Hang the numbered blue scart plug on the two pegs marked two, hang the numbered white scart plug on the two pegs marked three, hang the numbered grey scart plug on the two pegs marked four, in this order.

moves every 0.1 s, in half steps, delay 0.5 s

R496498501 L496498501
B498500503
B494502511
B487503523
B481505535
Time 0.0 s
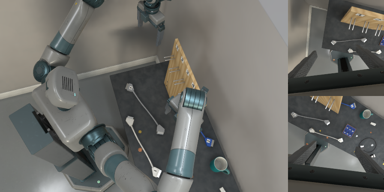C567 R543745320500600500561500421128e518699242 L515746433500600500561500421128e448717468

B475506545
B469507554
B464507563
B461508570
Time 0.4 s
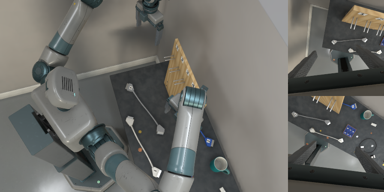C567 R543745322500600500563500422128e519699243 L512746434499600500563501422128e445717468

B459508574
B457509578
B455509580
B455509579
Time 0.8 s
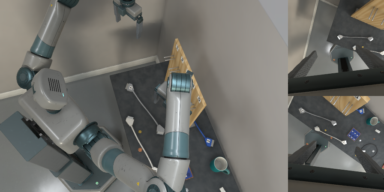C567 R532744336500600500573500432128e520699253 L486746443500600500573500432128e418717466

B457508577
L499498496 B460508573
B462508568
B466507560
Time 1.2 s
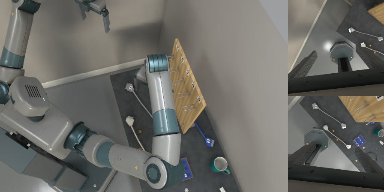C567 R513745354500600500586500450128e520700269 L445746447500600500587500450128e375717456

B471506552
B477505542
B483504531
B490503520
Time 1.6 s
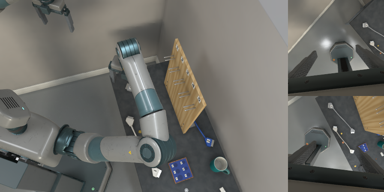C567 R490744366500600500595500470128e516699286 L402746442500600500596500470128e332717435

hold
hold
hold
hold
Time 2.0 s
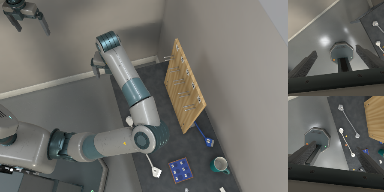C567 R475744372500600500599500484128e511699298 L377746434500600500599500485128e306717415

R496496493
hold
hold
hold
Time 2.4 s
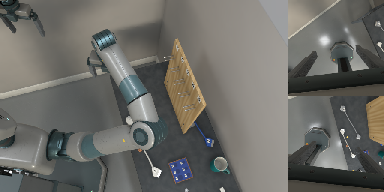C567 R472745373500600500599500487128e510699300 L373746433500600500599500487128e301717410

hold
hold
hold
hold
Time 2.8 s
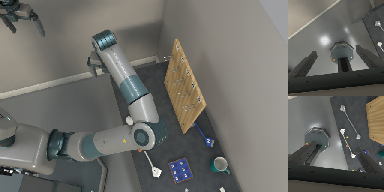C567 R472744373500600500599500487128e510699300 L373746433500600500599500487128e301717410

R497498497
R497504497e498506506 L497506497e504508501
R498516499e498516506 L498516499e504520501
R498530499e498532506 L498532499e504534501
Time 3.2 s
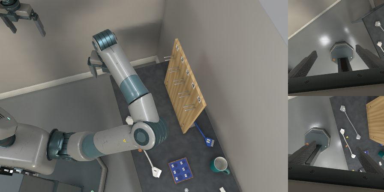C567 R473745373500600500599500487128e510700300 L373746433500600500599500487128e301717410

R496544499e501544504 L496544499e503548503
R497556497e503552505 L497556497e499556504
R497560497e503554503 L497560497e498558506
R497556497e503552505 L497556497e499556504
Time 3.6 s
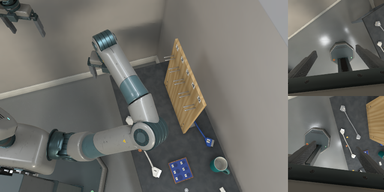C567 R473745373500600500599500487128e510700300 L373747433500600500599500487128e301717410

R497550497e501550504 L497550497e501554502
R497546497e499550504 L497548497e502552501
R499548498e499550504 L497548497e504552501
R499548498e499550504 L497550497e504552501
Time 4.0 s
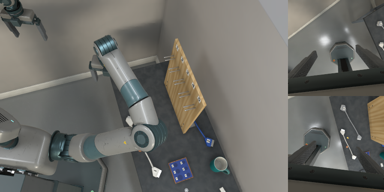C567 R473754373500600500599500487128e510707300 L373755433500600500599500487128e301725410

R499548498e499550504 L499548498e504552501
R497546497e498550506 L498548499e504552501
R497548497e498550506 L496548499e504554501
R496548499e498550506 L497550497e502554501
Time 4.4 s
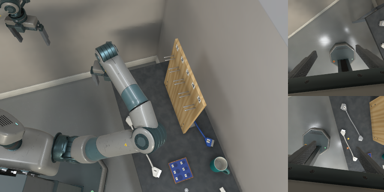C567 R473764373500600500599500487128e511716300 L373765433500600500599500487128e300734411

R496550499e499550504 L497550497e502554501
R496550499e499550504 L497550497e504554501
R497546497e499550504 L497546497e504552501
R499536498e495546505 L499536498e507546498
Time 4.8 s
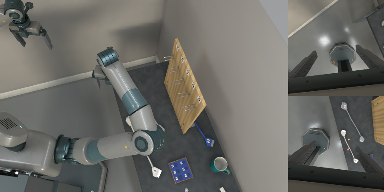C567 R473772373500600500599500487128e511725300 L373774433500600500599500487128e300743410

R499522498e495530505 L499522498e507530498
hold
R497500497
hold
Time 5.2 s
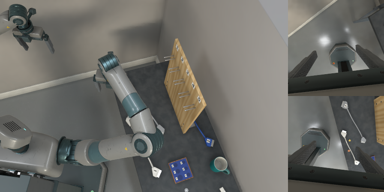C567 R472782373500600500599500487128e511735300 L373783433500600500599500487128e300753410

hold
hold
hold
R504500487
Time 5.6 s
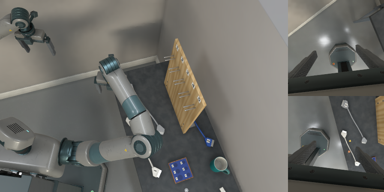C567 R473786373500600500599500487128e510741300 L373787433500600500599500487128e301758410

R511500470
R529502442500502500500
R545504415500506500500
R564508393501514498500
R575510382499520498500
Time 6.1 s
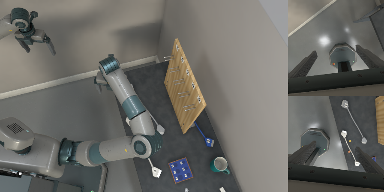C567 R473786373500600500599500487128e510741300 L373787433500600500599500487128e301758410

R574510392499524498500e538582424
R566510408497526497500e510548415
R560508419497528497500e482516403
R565508417497532495500e463504390
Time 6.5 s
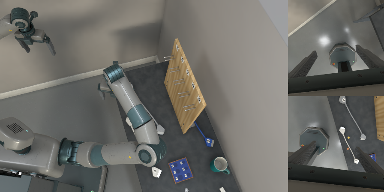C567 R479787362500600500599501485128e515747293 L373787433500600500599500487128e301758410

R578510410497538495500e453504381
R593514402497544495494e438498374
R608518400499550496500e417482374 L499498498
R616520400500554494494e406472386
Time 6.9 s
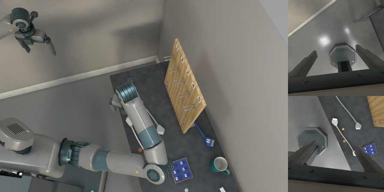C567 R492789345500600501595500470128e522762279 L374787433500600500599500487128e301758410

R622522402500558492500e416476409
R626524407498558491493e445494438
R632526415500560492500e472508461
R638530423500562492493e491514479
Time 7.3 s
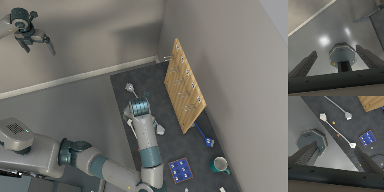C567 R506791329501600499586499449122e515764258 L373787433500600500599500487128e301759410

R641534430501564490500e502512492
R640536438501564490492e513510506
R642540447501566490500
R644542456501568490493
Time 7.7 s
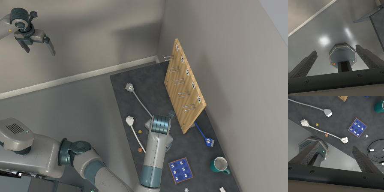C567 R528796313503600499564497423111e501761240 L373787433500600500599500487128e301759410

R647548465503570490500
R648552476503570490494
R645558487503566488500
R642564499503556490496
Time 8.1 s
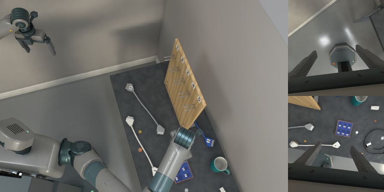C567 R553803302506600498530496405096e501764238 L373787433500600500599500487128e301759410

R638570512500538492500
R630576527500522494500
R621584543
R604592559
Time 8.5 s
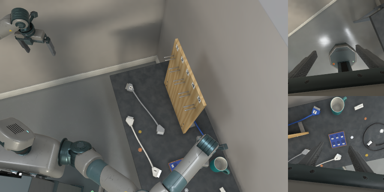C567 R579812297508600497488498401083e509766245 L373787433500600500599500487128e301759410

R585600572
R561606584
R536608593
R512604597
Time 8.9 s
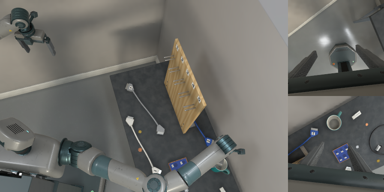C567 R603825300509599496466499406079e521773260 L373787433500600500599500487128e301759410

R491592591
R481572576
R478550554
R483528531
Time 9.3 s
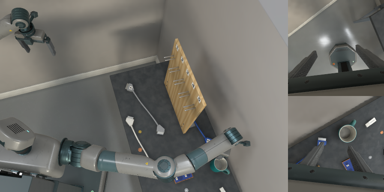C567 R617843314510599496466499406079e532785280 L373787433500600500599500487128e301759410

R490512514
hold
hold
hold
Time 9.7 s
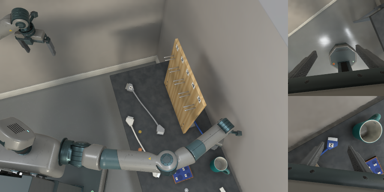C567 R616859330511599495466499406079e536794288 L373787433500600500599500487128e301759410

hold
hold
R495496496
R491496493
hold
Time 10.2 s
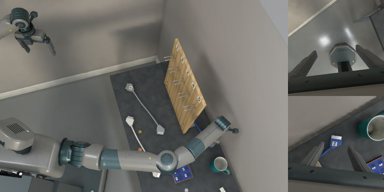C567 R615862333511599495466500406079e536795289 L373787433500600500599500487128e301759410

hold
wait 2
R499506498
R501518496
R505542495
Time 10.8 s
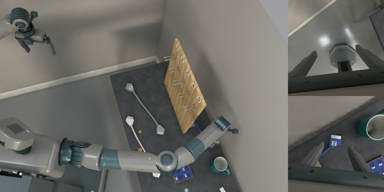C567 R614862332511599495466500406079e536795288 L373787433500600500599500487128e301759410

R507562496
R507576496
R507572496501500498500
R504558495
R501542496
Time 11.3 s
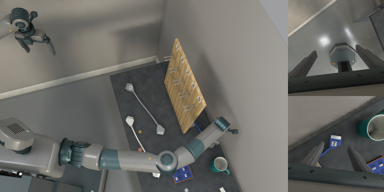C567 R615864332511599496466500406079e536795288 L373787433500600500599500487128e301759410

R499530498
R499522498
R499514496
hold
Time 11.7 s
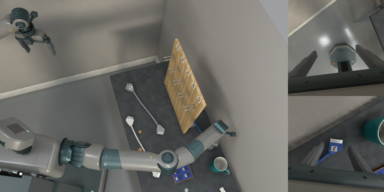C567 R617877332511599496466500406079e537800290 L373787433500600500599500487128e301759410

hold
R494496498502500501460
R496496499502500501460
R496496499500500500460
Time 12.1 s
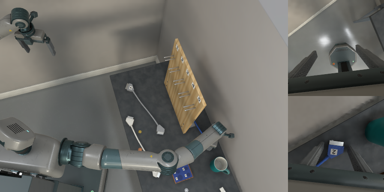C567 R617883332512599496466500406079e537803290 L373787433500600500599500487128e301759410

R497498497500500500490
R497498497500500500490
R497496497500500500490
hold
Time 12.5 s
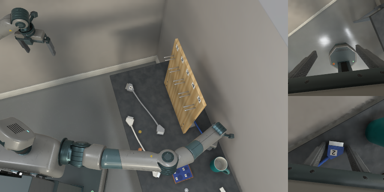C567 R617884331512599496466500406054e537803290 L373787433500600500599500487128e301759410

hold
R496498499
hold
hold
hold
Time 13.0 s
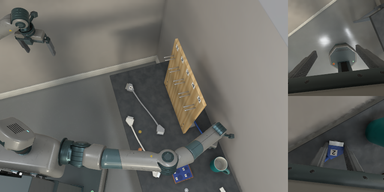C567 R617884331511599496466500406049e537803291 L373787433500600500599500487128e301759410

R497492497
R497486497
R497474497
R497462497501500498500
R497444497
R497428497501500496500
R496410499504500495500e494472484
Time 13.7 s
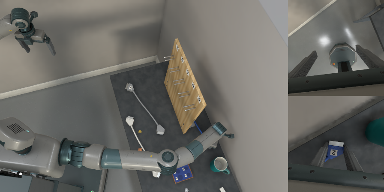C567 R617883331511599496466500406049e537803291 L373787433500600500599500487128e301759410

R496396499504500493500
R497378497505500489500
R497364497506498485500
R498354499507498481500
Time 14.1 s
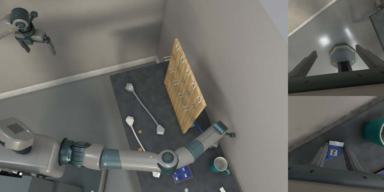C567 R617876331512599496466500406049e537801290 L373787433500600500599500487128e301759410

R498346499510498480500
R499346498511498476500
R500344494512496474500
R501344488510496474500
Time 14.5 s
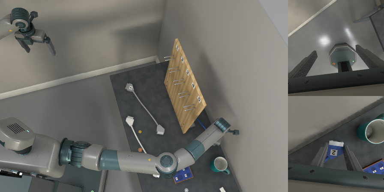C567 R617858331518598498466504406049e535793286 L373787433500600500599500487128e301759410

R502344484510496474500
R505350474509496476500
R508356465508494479500
R512368449503492482500
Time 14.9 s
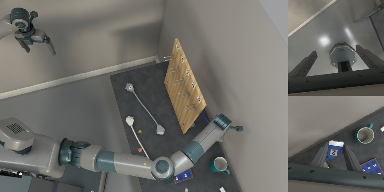C567 R618831331531595503468514406049e530780279 L373787433500600500599500487128e301759410

R514380435500488485500
R510398422496484486500
R502412411493480490500
R488428405488476490500
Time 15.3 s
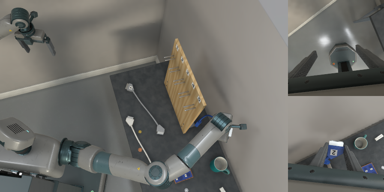C567 R619804328545589509474523406049e524768272 L373787433500600500599500487128e301759410

R474442403483474493500e474496453
R454460406481470495500
R435472413478466496500
R414482423476464495500
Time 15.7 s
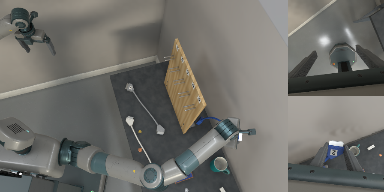C567 R621784317552585513484525404049e519761270 L373787433500600500599500487128e301759410

R395488437476462495500
R377492457476462495500
R365496478476460497500e447526416
R358496501476460497500e461530433
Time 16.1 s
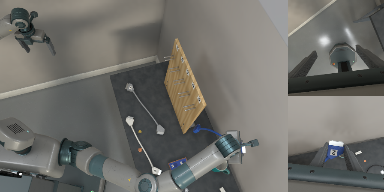C567 R616775300553583514502515401049e514760261 L373787433500600500599500487128e301759410

R361496521476462497500e466522451
R368496541476462497500e469504468
R373496557476464497500e475488485
R384494577478464496500e491484502
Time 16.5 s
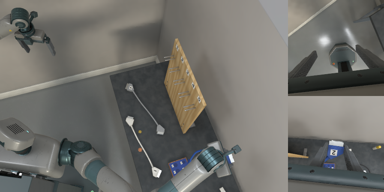C567 R598773290554583514525500403049e504762242 L373787433500600500599500487128e301759410

R395496593479466492500e519494520
R409496609482468489500e532494534
R420496621486470484500
R429494632490474476500
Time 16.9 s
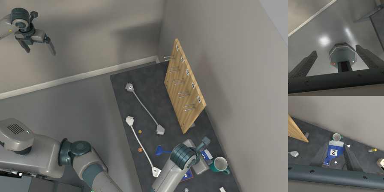C567 R574773294554583513546484413049e496766231 L373787433500600500599500487128e301759410

R435490640494476471500
R442488646500478465500
R450488648505482460500
R455490649511484453500e528458583
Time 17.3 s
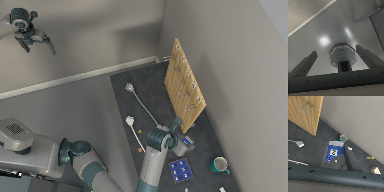C567 R557772311557581514561470427049e496764232 L373787433500600500599500487128e301759410

R459488652515486448500e544466602
R462488654520488445500e541462618
R469488653522490446500e525446632
R474488651521492450500e509438644
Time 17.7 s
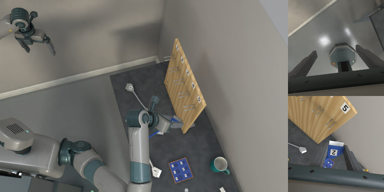C567 R546771335570569519563454437049e499756242 L373787433500600500599500487128e301759410

R477488645519492454500e502440652
R482492634518492459500e498454651
R488494621516494465500e497466643
R496496603512494472500
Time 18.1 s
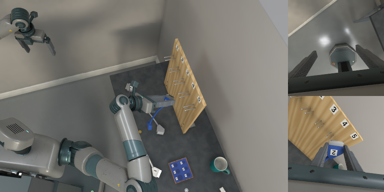C567 R540769361586542528550441436049e504748258 L373787433500600500599500487128e301759410

R500496587510496478500
R502496567507496483500
R502498551505498489500
R501498534e506508543
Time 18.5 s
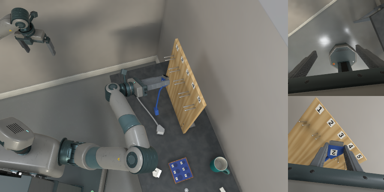C567 R536767386593514534534436431049e505737284 L373788433500600500599500487128e301758410

R500496521e515514529
Re516514517
hold
hold
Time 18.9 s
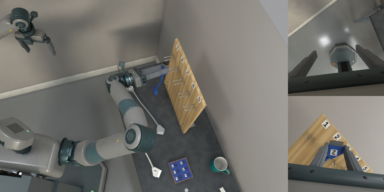C567 R537767401593500536527436428049e503734303 L373787433500600500599500487128e301759410

R496498499501500498500
hold
hold
hold
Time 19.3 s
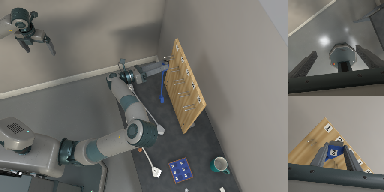C567 R537767405593498536527436428049e505735308 L373787433500600500599500487128e301758410

hold
hold
R497496497
hold
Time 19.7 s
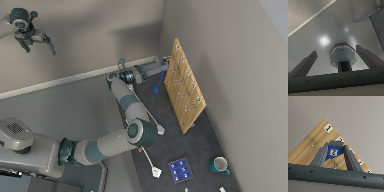C567 R537767405593498536526436428049e505736308 L373787433500600500599500487128e301758410

hold
hold
hold
hold
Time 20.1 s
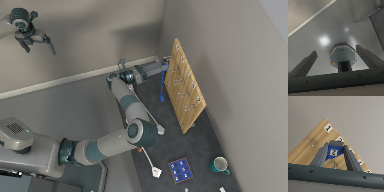C567 R537767405593498536526436428049e505736309 L373787433500600500599500487128e301758410

hold
hold
hold
hold
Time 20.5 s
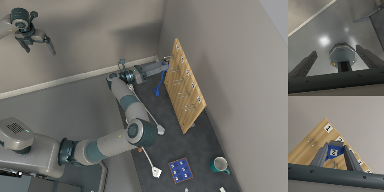C567 R537767405593498536526436428049e505735308 L373787433500600500599500487128e301758410

R502494501
R512494503
R524492509
R536492512
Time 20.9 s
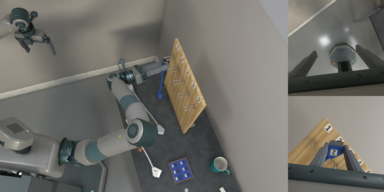C567 R537767405593498536526436428049e505735308 L373787433500600500599500487128e301758410

R544494515
R548498514
R548502514
R544508513
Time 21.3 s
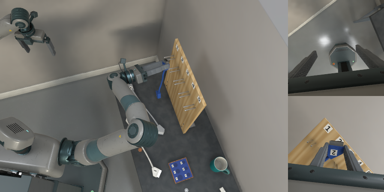C567 R539767406593498536526436428049e505736308 L373787433500600500599500487128e301758410

R535516508
R524524505
R512528501e514520516
R504526499e512518518
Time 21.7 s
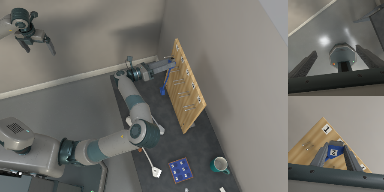C567 R547766409593498536526436428049e507738308 L373787433500600500599500487128e301758410

R501520498e508514517
R499514498e504508514
R499508498e502506513
Re501504511
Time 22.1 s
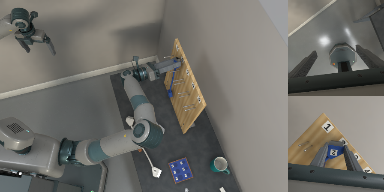C567 R554770411593498536526436428049e510741309 L373787433500600500599500487128e301758410

hold
hold
hold
hold
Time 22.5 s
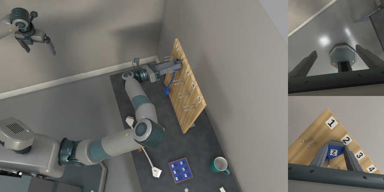C567 R554774411593497536526436428049e512743310 L373787433500600500599500487128e301758410

hold
hold
hold
hold
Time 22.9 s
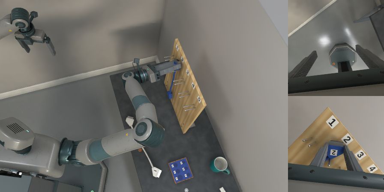C567 R554775411593498536526436428049e512743310 L373787433500600500599500487128e301758410

hold
hold
hold
hold
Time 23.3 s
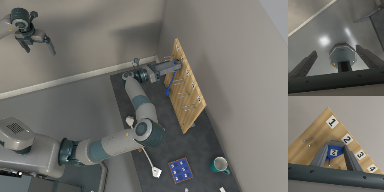C567 R554775411593498536526436428049e512743310 L373787433500600500599500487128e301758410

hold
hold
hold
hold
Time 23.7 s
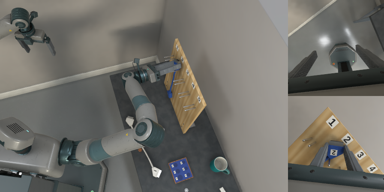C567 R554775411593498536526436428049e512743310 L373787433500600500599500487128e301758410

hold
hold
hold
hold
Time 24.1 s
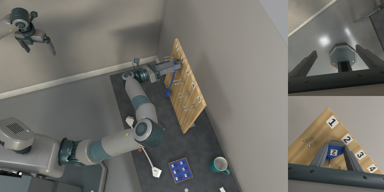C567 R554775411593498536526436428049e512743310 L373787433500600500599500487128e301758410

hold
hold
hold
hold
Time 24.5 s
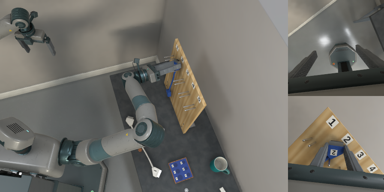C567 R554775411593498536526436428049e512743310 L373787433500600500599500487128e301758410

hold
hold
hold
hold
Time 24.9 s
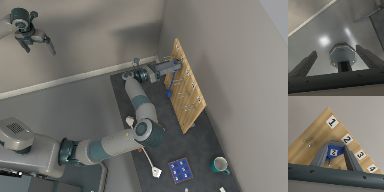C567 R554775411593498536526436428049e512743310 L373787433500600500599500487128e301758410

hold
hold
R496496499500502500514
R496496499500502500513
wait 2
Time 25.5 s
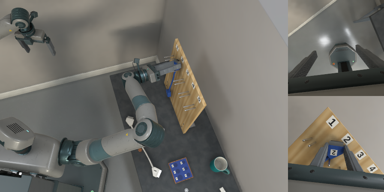C567 R554775411593498536526436428049e512743310 L373787433500600500599500487128e301758410

R495498496
R485498494
R470496489
R454496485
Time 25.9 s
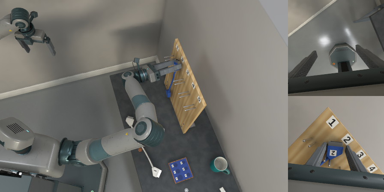C567 R554775411594498535526436428062e512743311 L373787433500600500599500487128e301758410

R440498477
R424506462502498507500e491490495
R415516442509498519500e501498475
R429538413518500545500e530530432
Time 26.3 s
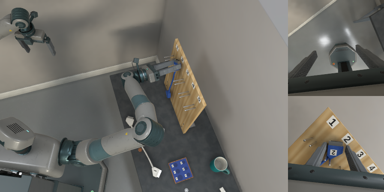C567 R553775411594498535526436428062e512743311 L373787433500600500599500487128e301758410

R452556393527502566503
R473568384531504575500
R484570389529508575500
R488564403523510565504
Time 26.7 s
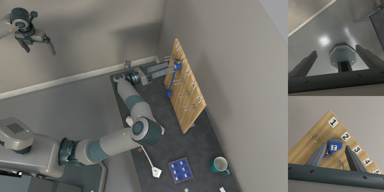C567 R542775406593499536528437427062e509740311 L373787433500600500599500487128e301758410

R490552420517510551500
R490544433512510539500
R493538438509510534500e536598475
R495536438509512534504e533596480
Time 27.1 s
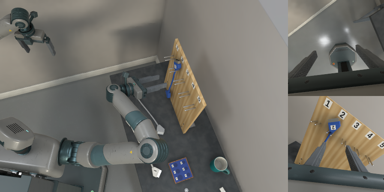C567 R534785388588528538546463419065e517750294 L373787433500600500599500487128e301759410

R497538439507512533500e519576468
R497540437507512533500e496540443
R496538434506514531500e479510421
R496538432506514531500e464494407
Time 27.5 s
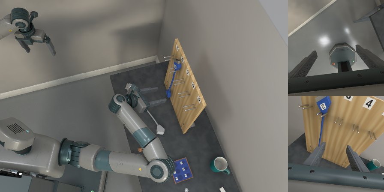C567 R532795374578550538549487414069e526769280 L373787433500600500599500487128e301759410

R497544424507516535503e443478386
R498560404508522546500e425484362
R499574381507528556500e418508356
R497584366507532562500
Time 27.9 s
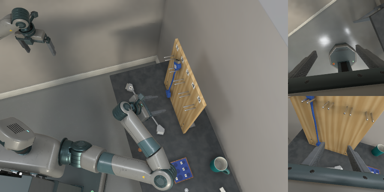C567 R532802364569563536545501411073e530783273 L373788433500600500599500487128e301759410

R497588364505536564500
R497592364501538563500
R497592366495542563503
R496594368490544564500
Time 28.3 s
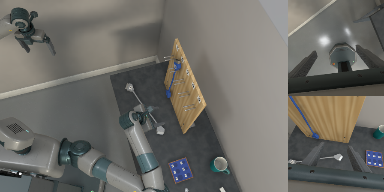C567 R532811349557576531533514407076e520781253 L373787433500600500599500487128e301759410

R496596370486546563500
R497600372483544560500
R497600379481540551500
R497596395483530537500
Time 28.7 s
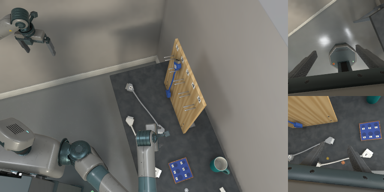C567 R532828325530592525504525403077e506789230 L373787433500600500599500487128e301759410

R497586416487520523500
R499566444493510510500
R500544465
hold
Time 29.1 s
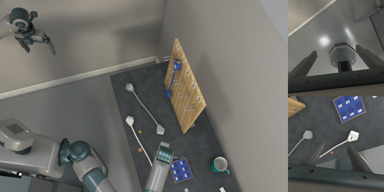C567 R532846302497599513470512405079e496793220 L373787433500600500599500487128e301759410

R498506493498500499500
hold
hold
hold
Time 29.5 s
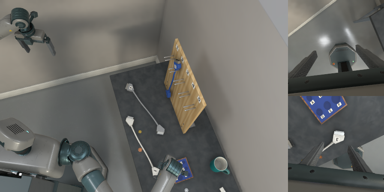C567 R532861289483598508458500409079e492796216 L373787433500600500599500487128e301759410

hold
R500498500
hold
hold
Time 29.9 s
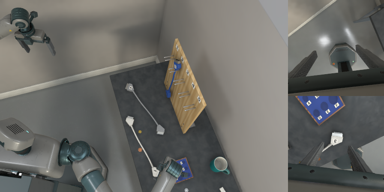C567 R532863287483598507457500409079e491797215 L373787433500600500599500487128e301759410

hold
R499512498
R497532495e501522496
R497562495501500498500e500534494
R497582495e503540497
R495580496e501534496
R494566498e502528499
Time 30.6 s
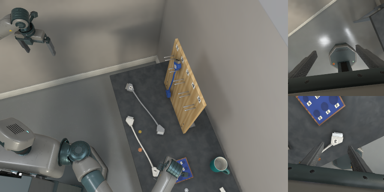C567 R532863288484598507458500409079e491797215 L373787433500600500599500487128e301759410

R494546498e501520498
R494534498e501516498
R496518499e502510501
R498508499
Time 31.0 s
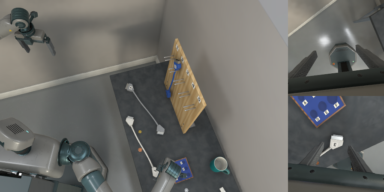C567 R532872287484598507458500409079e491801214 L373787433500600500599500487128e301759410

hold
R498498499500500500460
R499498498500500500460
R499498498500500500460
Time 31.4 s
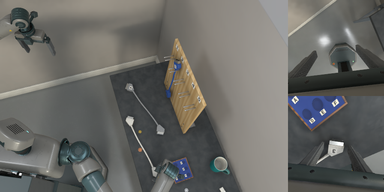C567 R532882287484598507458500409079e492806214 L373787433500600500599500487128e301759410

R499498498500500500490
R498498499500500500490
R498496499500500500490
hold
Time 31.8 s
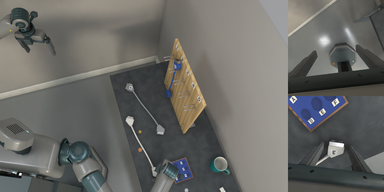C567 R532884287484598507458500409070e492806214 L373787433500600500599500487128e301759410

hold
hold
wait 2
R498494499
R498488499
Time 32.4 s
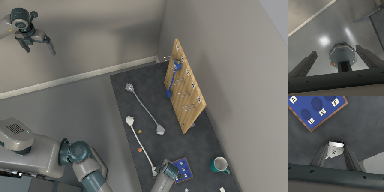C567 R532884287484598507458500409049e492806214 L373787433500600500599500487128e301759410

R496474501
R495462503
R494446507
R492432512e501476502
R488416521e506468508
R483402531e513466514
R478392541500500500500
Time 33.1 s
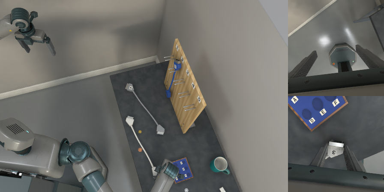C567 R532882287484598507458500409049e492805214 L373787433500600500599500487128e301759410

R473384551
R467380563
R462378574
R459380584
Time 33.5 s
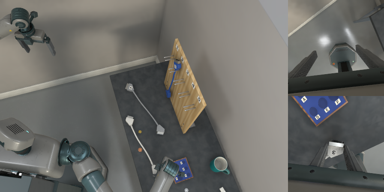C567 R531871289485599507457500410049e492801215 L373787433500600500599500487128e301759410

R458382588502498499500
R458386590504496495500
R458386590505492491500
R461386587504486485500
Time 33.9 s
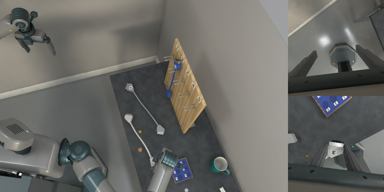C567 R526851298485599507457500410049e495792219 L373787433500600500599500487128e301759410

R466384582505480476500
R474382576503474468500e520428574
R482380570503468459500e506418573
R493380567502460451500e491410568
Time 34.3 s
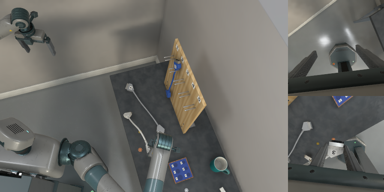C567 R520830313487599507458501409049e503781230 L373788433500600500599500487128e301759410

R504380566497454443500e480408563
R516386567493450436500e470412560
R526394570489450430500e465416557
R535406574483450427500e465424557
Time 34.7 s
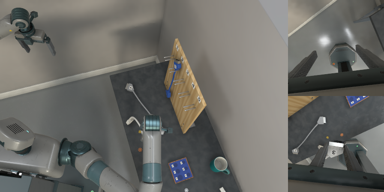C567 R514810328500600507469507405049e509769243 L373787433500600500599500487128e301759410

R540418578478452423500
R546432586474454424500
R552444594469458425500
R556456597466464428500e497460591
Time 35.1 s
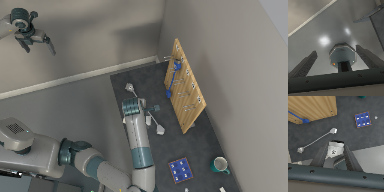C567 R514789340531595509498510401049e505752254 L373787433500600500599500487128e301759410

R557466597465470432500e511474599
R555476593469476439500e512482595
R551482585474482447500e506484587
R544488573477486456500e513496579
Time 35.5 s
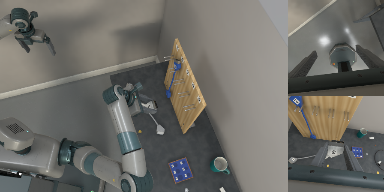C567 R522774354567574512528490405049e499739265 L373787433500600500599500487128e301759410

R536490562481490465500e523510571
R532494549484492475500e523512559
R528496539490496483500e514506546
R520496524495498488500
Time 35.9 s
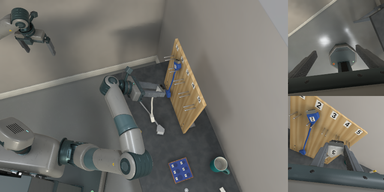C567 R532768372589544515535457417049e499733281 L373787433500600500599500487128e301758410

R511496513
R503496505
hold
hold
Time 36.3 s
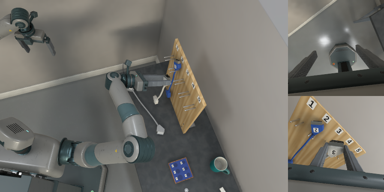C567 R539767384595525517529440426049e502733294 L373787433500600500599500487128e301759410

hold
hold
hold
hold
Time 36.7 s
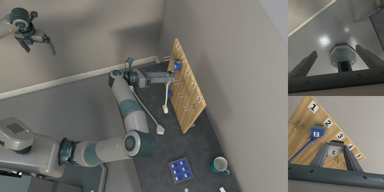C567 R542766388596520517526436427049e503733297 L373787433500600500599500487128e301758410

hold
hold
hold
hold
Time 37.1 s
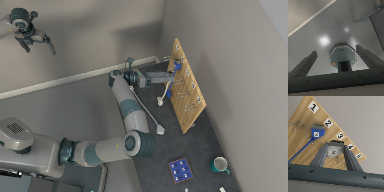C567 R543766388596520517526437427049e503733297 L373787433500600500599500487128e301758410

hold
hold
hold
hold
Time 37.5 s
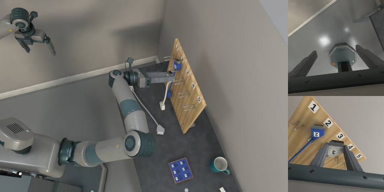C567 R543767388596520517526437427049e503734297 L373787433500600500599500487128e301758410

hold
hold
R504498499
R512498503
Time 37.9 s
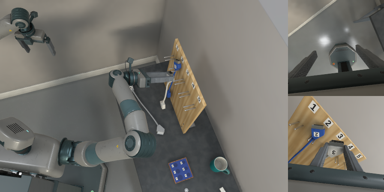C567 R543767388596520517526437427049e503733297 L373787433500600500599500487128e301758410

R525498507498500499500
R535500510
R543500510
R547500511
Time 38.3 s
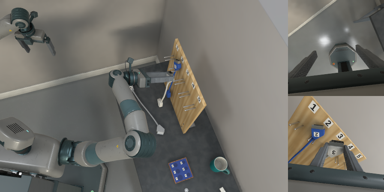C567 R543766388596520517526437427049e503733297 L373787433500600500599500487128e301758410

R549504512
R545508511
R533518509
R524524505
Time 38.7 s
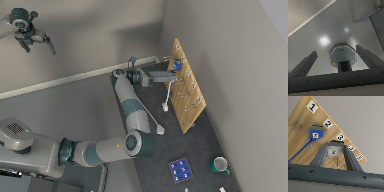C567 R547767389596521517526436428049e504735298 L373787433500600500599500487128e301758410

R510526503e518518511
R504524499
R501520498
R499516498
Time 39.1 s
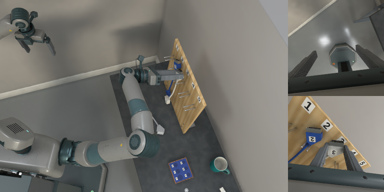C567 R556768392596521517526436428049e507738299 L373787433500600500599500487128e301758410

hold
hold
hold
hold
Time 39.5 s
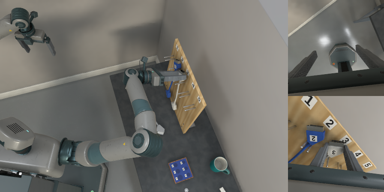C567 R559773393596521517526436428049e510741300 L373787433500600500599500487128e301759410

hold
hold
hold
hold
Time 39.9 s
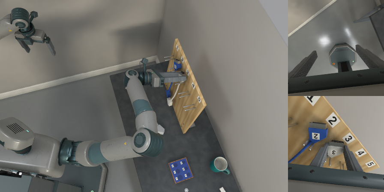C567 R559775393596520517526436428049e511741300 L373787433500600500599500487128e301758410

hold
hold
hold
hold
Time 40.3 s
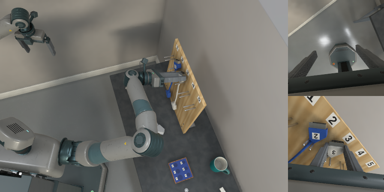C567 R559775393596521517526436428049e511741300 L373787433500600500599500487128e301758410

hold
hold
hold
hold
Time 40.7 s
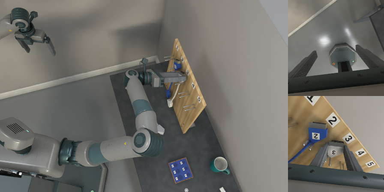C567 R559775393596521517526436428049e511741300 L373787433500600500599500487128e301758410

R498498499501500498514
R498498499501500498513
hold
hold
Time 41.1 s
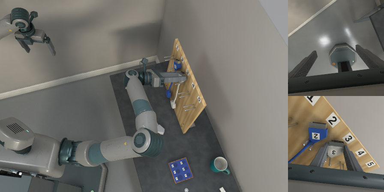C567 R559775393596521517526436428049e511741300 L373787433500600500599500487128e301758410

R495496496
R485496494
R474496490
R458496486
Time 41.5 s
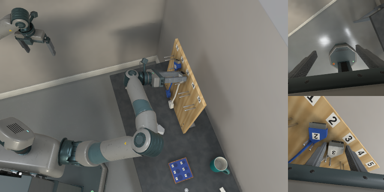C567 R559776393597520517526436428062e511741301 L373787433500600500599500487128e301758410

R445498482
R423502480501500502500
R407512482505502510500e479478517
R397536498518508532500e488488534
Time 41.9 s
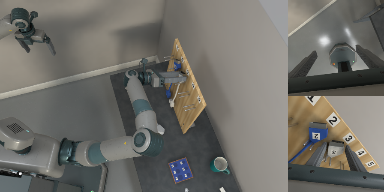C567 R559776393597520517526436428062e511741301 L373787433500600500599500487128e301758410

R397564518530514554504
R402590539538522569500
R405606550539528576506
R408614559537532575500
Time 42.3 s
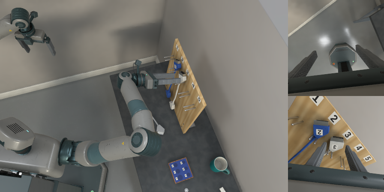C567 R550776390596520517526436428062e508738300 L373787433500600500599500487128e301758410

R409618564534536572504
R413622565528538568500
R417624566524540567500
R421626567519542566500
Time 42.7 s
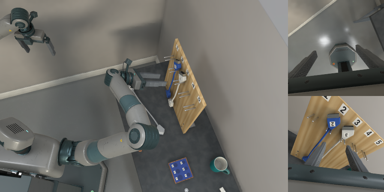C567 R532785392589542515535456417066e507737307 L373787433500600500599500487128e301758410

R423626565515544563500e521558581
R426626564512546562500e523566579
R426628562510548561503
R431630559506548560500
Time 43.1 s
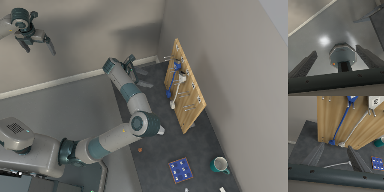C567 R517806403567574511527489404076e508741321 L373787433500600500599500487128e301758410

R437628553501546554500
R448618545501534540500
R461602535501522525500
R473576521502510513500
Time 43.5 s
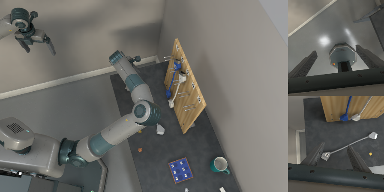C567 R503829415537593504502504400076e511750335 L373787433500600500599500487128e301758410

R484548512
R492524506501502502500
hold
hold
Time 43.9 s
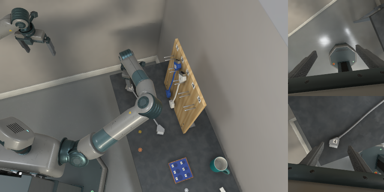C567 R492851425506600499473501404079e514762347 L373787433500600500599500487128e301758410

hold
R499498498
R499506496
R499518496e505516505
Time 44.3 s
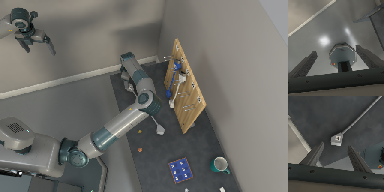C567 R489862428500600499469500405079e514766352 L373787433500600500599500487128e301758410

R502542492e507526510
R504562493502500501500e509534513
R504574493e508536517
R502570494e505534518
R499556496
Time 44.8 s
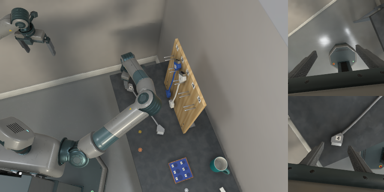C567 R489863428500600500469500405079e514767352 L373787433500600500599500487128e301758410

R499540498
R499528498
R499522498
R499514498
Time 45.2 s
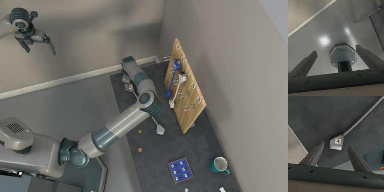C567 R490873427500600500469500405079e516772353 L373787433500600500599500487128e301758410

hold
hold
R499498498501500498460
R499498498501500498460
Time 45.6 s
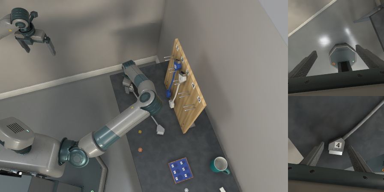C567 R490882427500600500469500405079e516775356 L373787433500600500599500487128e301758410

R499496498500500500460
R498496499500500500490
R498496499500500500490
R496498499500500500490
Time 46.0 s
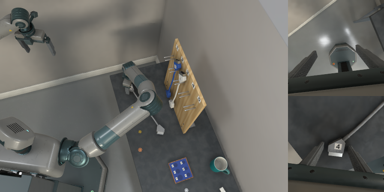C567 R490884427500600500469500405079e516776356 L373787433500600500599500487128e301758410

hold
hold
R499496498
hold
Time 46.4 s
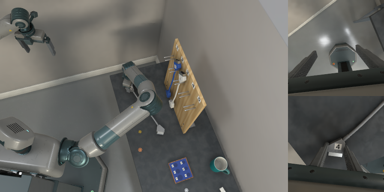C567 R490884427500600500469500405049e516776356 L373787433500600500599500487128e301758410

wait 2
R498492499
R499486498
R499474498
R502464494
R503448490
R506432485
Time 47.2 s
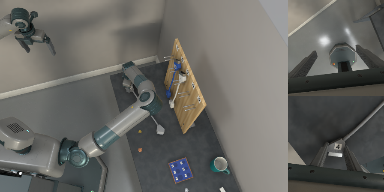C567 R490884427500600500469500405049e516776356 L373787433500600500599500487128e301758410

R508414479
R511400476e510472457
R515386471
R518374466
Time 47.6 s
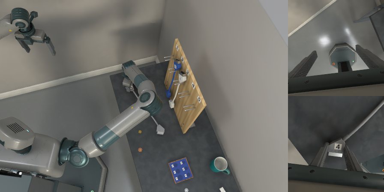C567 R490881427500600500469500405049e516774355 L373787433500600500599500487128e301758410

R521364462
R524358459499502498500
R524358459500506494500
R527362458503510490500e491458450
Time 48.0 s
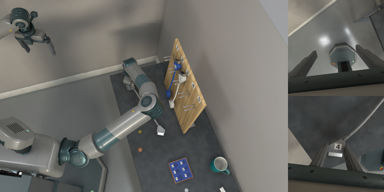C567 R492867424500600501469501405049e518769348 L373787433500600500599500487128e301758410

R530368461504518485500e489458451
R534374462508526479500
R537382465513534475500
R541388466519542470500
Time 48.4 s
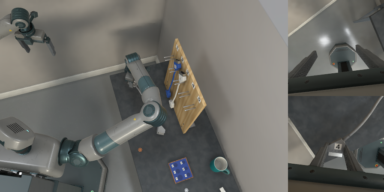C567 R496844418500600501468501405049e519763336 L373787433500600500599500487128e301758410

R543398466524548465500
R547404468530554461500
R549412466535560458500
R549416466542562456500e466456451
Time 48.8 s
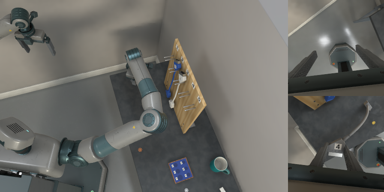C567 R501821411507600504460507409049e518755326 L373787433500600500599500487128e301758410

R550420462548562455500e473464449
R551424458554558457500
R552426455559554461500
R554430451563550462500
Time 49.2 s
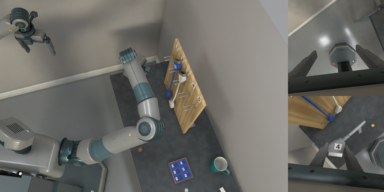C567 R509803405529595513439529426049e514746315 L373787433500600500599500487128e301758410

R553434446569546462500
R554438443571540462500
R555444437570534466500
R556450435567528469500
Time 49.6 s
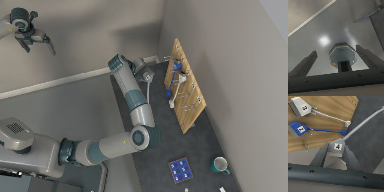C567 R519789399559578522430563465049e509739305 L373787433500600500599500487128e301758410

R555458437562524472500e519534449
R550466441555520474500e513528454
R544470446546516478500e512528458
R538476453538510482500e509524461
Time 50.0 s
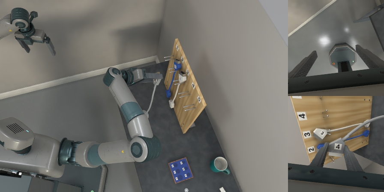C567 R529777390582550528444582515049e508739293 L373787433500600500599500487128e301758410

R532484461529506487500e498512464
R526490468521504491500e496508470
R517492478512504495500e499508481
R513494485507502498500e505510489
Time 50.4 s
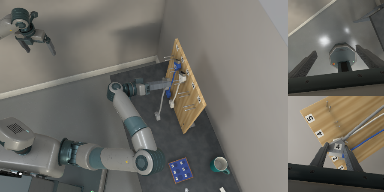C567 R540770379593523529464576554049e512746283 L373787433500600500599500487128e301759410

hold
hold
hold
hold
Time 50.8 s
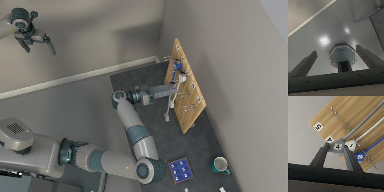C567 R546767372595509528473566570049e513750275 L373787433500600500599500487128e301759410

hold
hold
hold
hold
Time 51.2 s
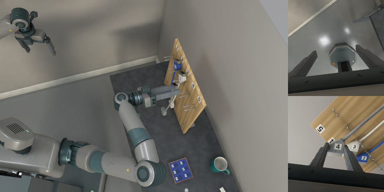C567 R548766371596507528474564572049e514751273 L373787433500600500599500487128e301758410

hold
hold
hold
hold
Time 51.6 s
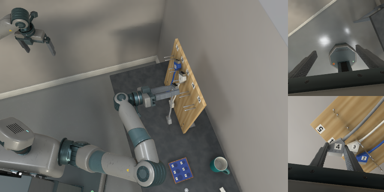C567 R548766371596507528474565572049e514751273 L373787433500600500599500487128e301758410

hold
hold
hold
hold
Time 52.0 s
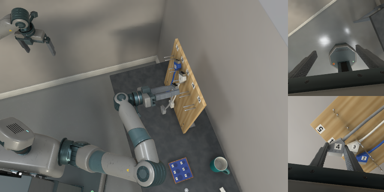C567 R548766371596507528474565572049e514751273 L373787433500600500599500487128e301758410

hold
hold
hold
hold
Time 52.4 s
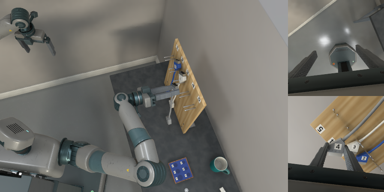C567 R548766371596507528474565572049e514751273 L373787433500600500599500487128e301758410

R503498497501500498500
R511502497
R525504499
R537504502502498499500
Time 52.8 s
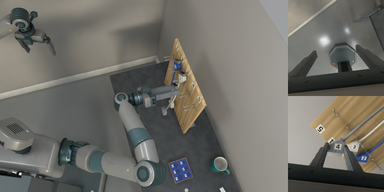C567 R548766371596507528474565572049e514751273 L373787433500600500599500487128e301758410

R546504507
R547504511
R546504513
R544510513
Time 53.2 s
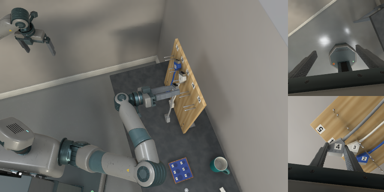C567 R549767371596507528475565572049e514752273 L373787433500600500599500487128e301758410

R535516508
R524524505
R512526501
R504526499e507510506
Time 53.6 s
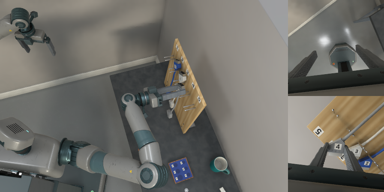C567 R557768372596506529474564572049e517756272 L373787433500600500599500487128e301758410

R502532501
R504536501
hold
hold
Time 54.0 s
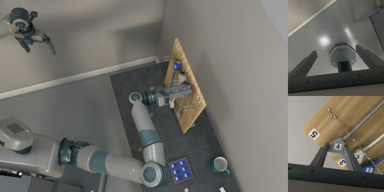C567 R564771374596506529474564572049e519760272 L373787433500600500599500487128e301758410

hold
R493496494
hold
hold
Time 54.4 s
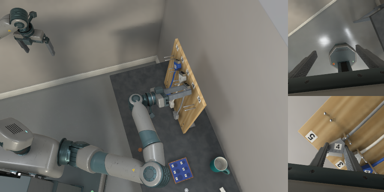C567 R565775375596505529475564572049e520762273 L372787433500600500599500487128e301759410

hold
R497498497500500500500
R497498497500500500514
R497498497500500500513
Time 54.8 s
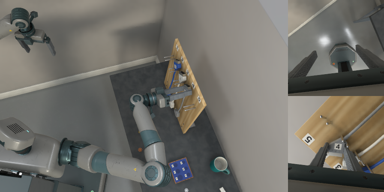C567 R565776375596506529474564572049e521762273 L373787433500600500599500487128e301759410

hold
hold
R495496496
R485496494
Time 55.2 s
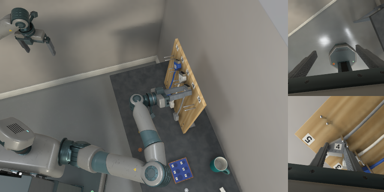C567 R565776375596506529474564572049e520762273 L373787433500600500599500487128e301759410

R470496489
R447498483
R429496478500500500540
R412498473500500500540e483464510
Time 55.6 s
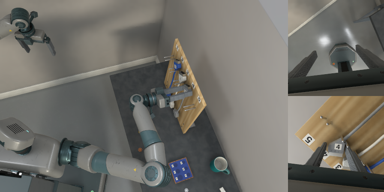C567 R565777374596506529474564572062e520762273 L373787433500600500599500487128e301759410

R406496471500500500540e462434510
R422496476500500500526e461436512
R446496485e471456513
R473498492499502502500e490482512
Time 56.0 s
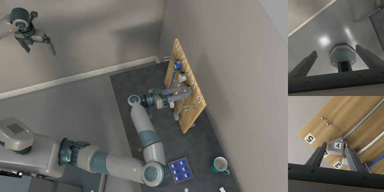C567 R561776373596506529474564572062e520761273 L373787433500600500599500487128e301759410

Re495492509
hold
hold
hold
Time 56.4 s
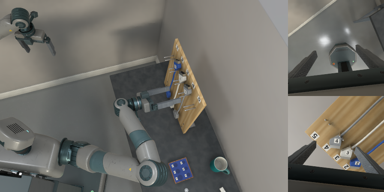C567 R546776369595506529474564572128e515752273 L373787433500600500599500487128e301758410

hold
hold
hold
hold
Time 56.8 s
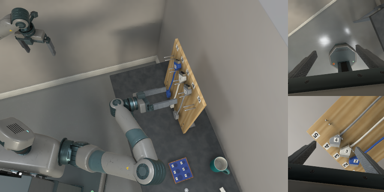C567 R543776368596507528474564572128e513750274 L373788433500600500599500487128e301759410

hold
hold
hold
hold
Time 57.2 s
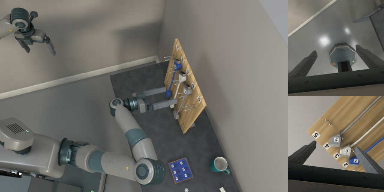C567 R543776368596507528474564572128e513750274 L373787433500600500599500487128e301759410

hold
hold
hold
hold
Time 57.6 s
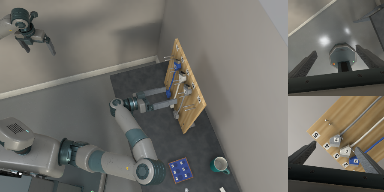C567 R543776368596507528474564572128e513750274 L373787433500600500599500487128e301759410

hold
hold
hold
hold
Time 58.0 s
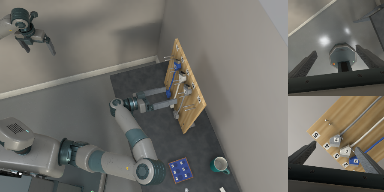C567 R543776368596507528474564572128e513750274 L373787433500600500599500487128e301759410

done
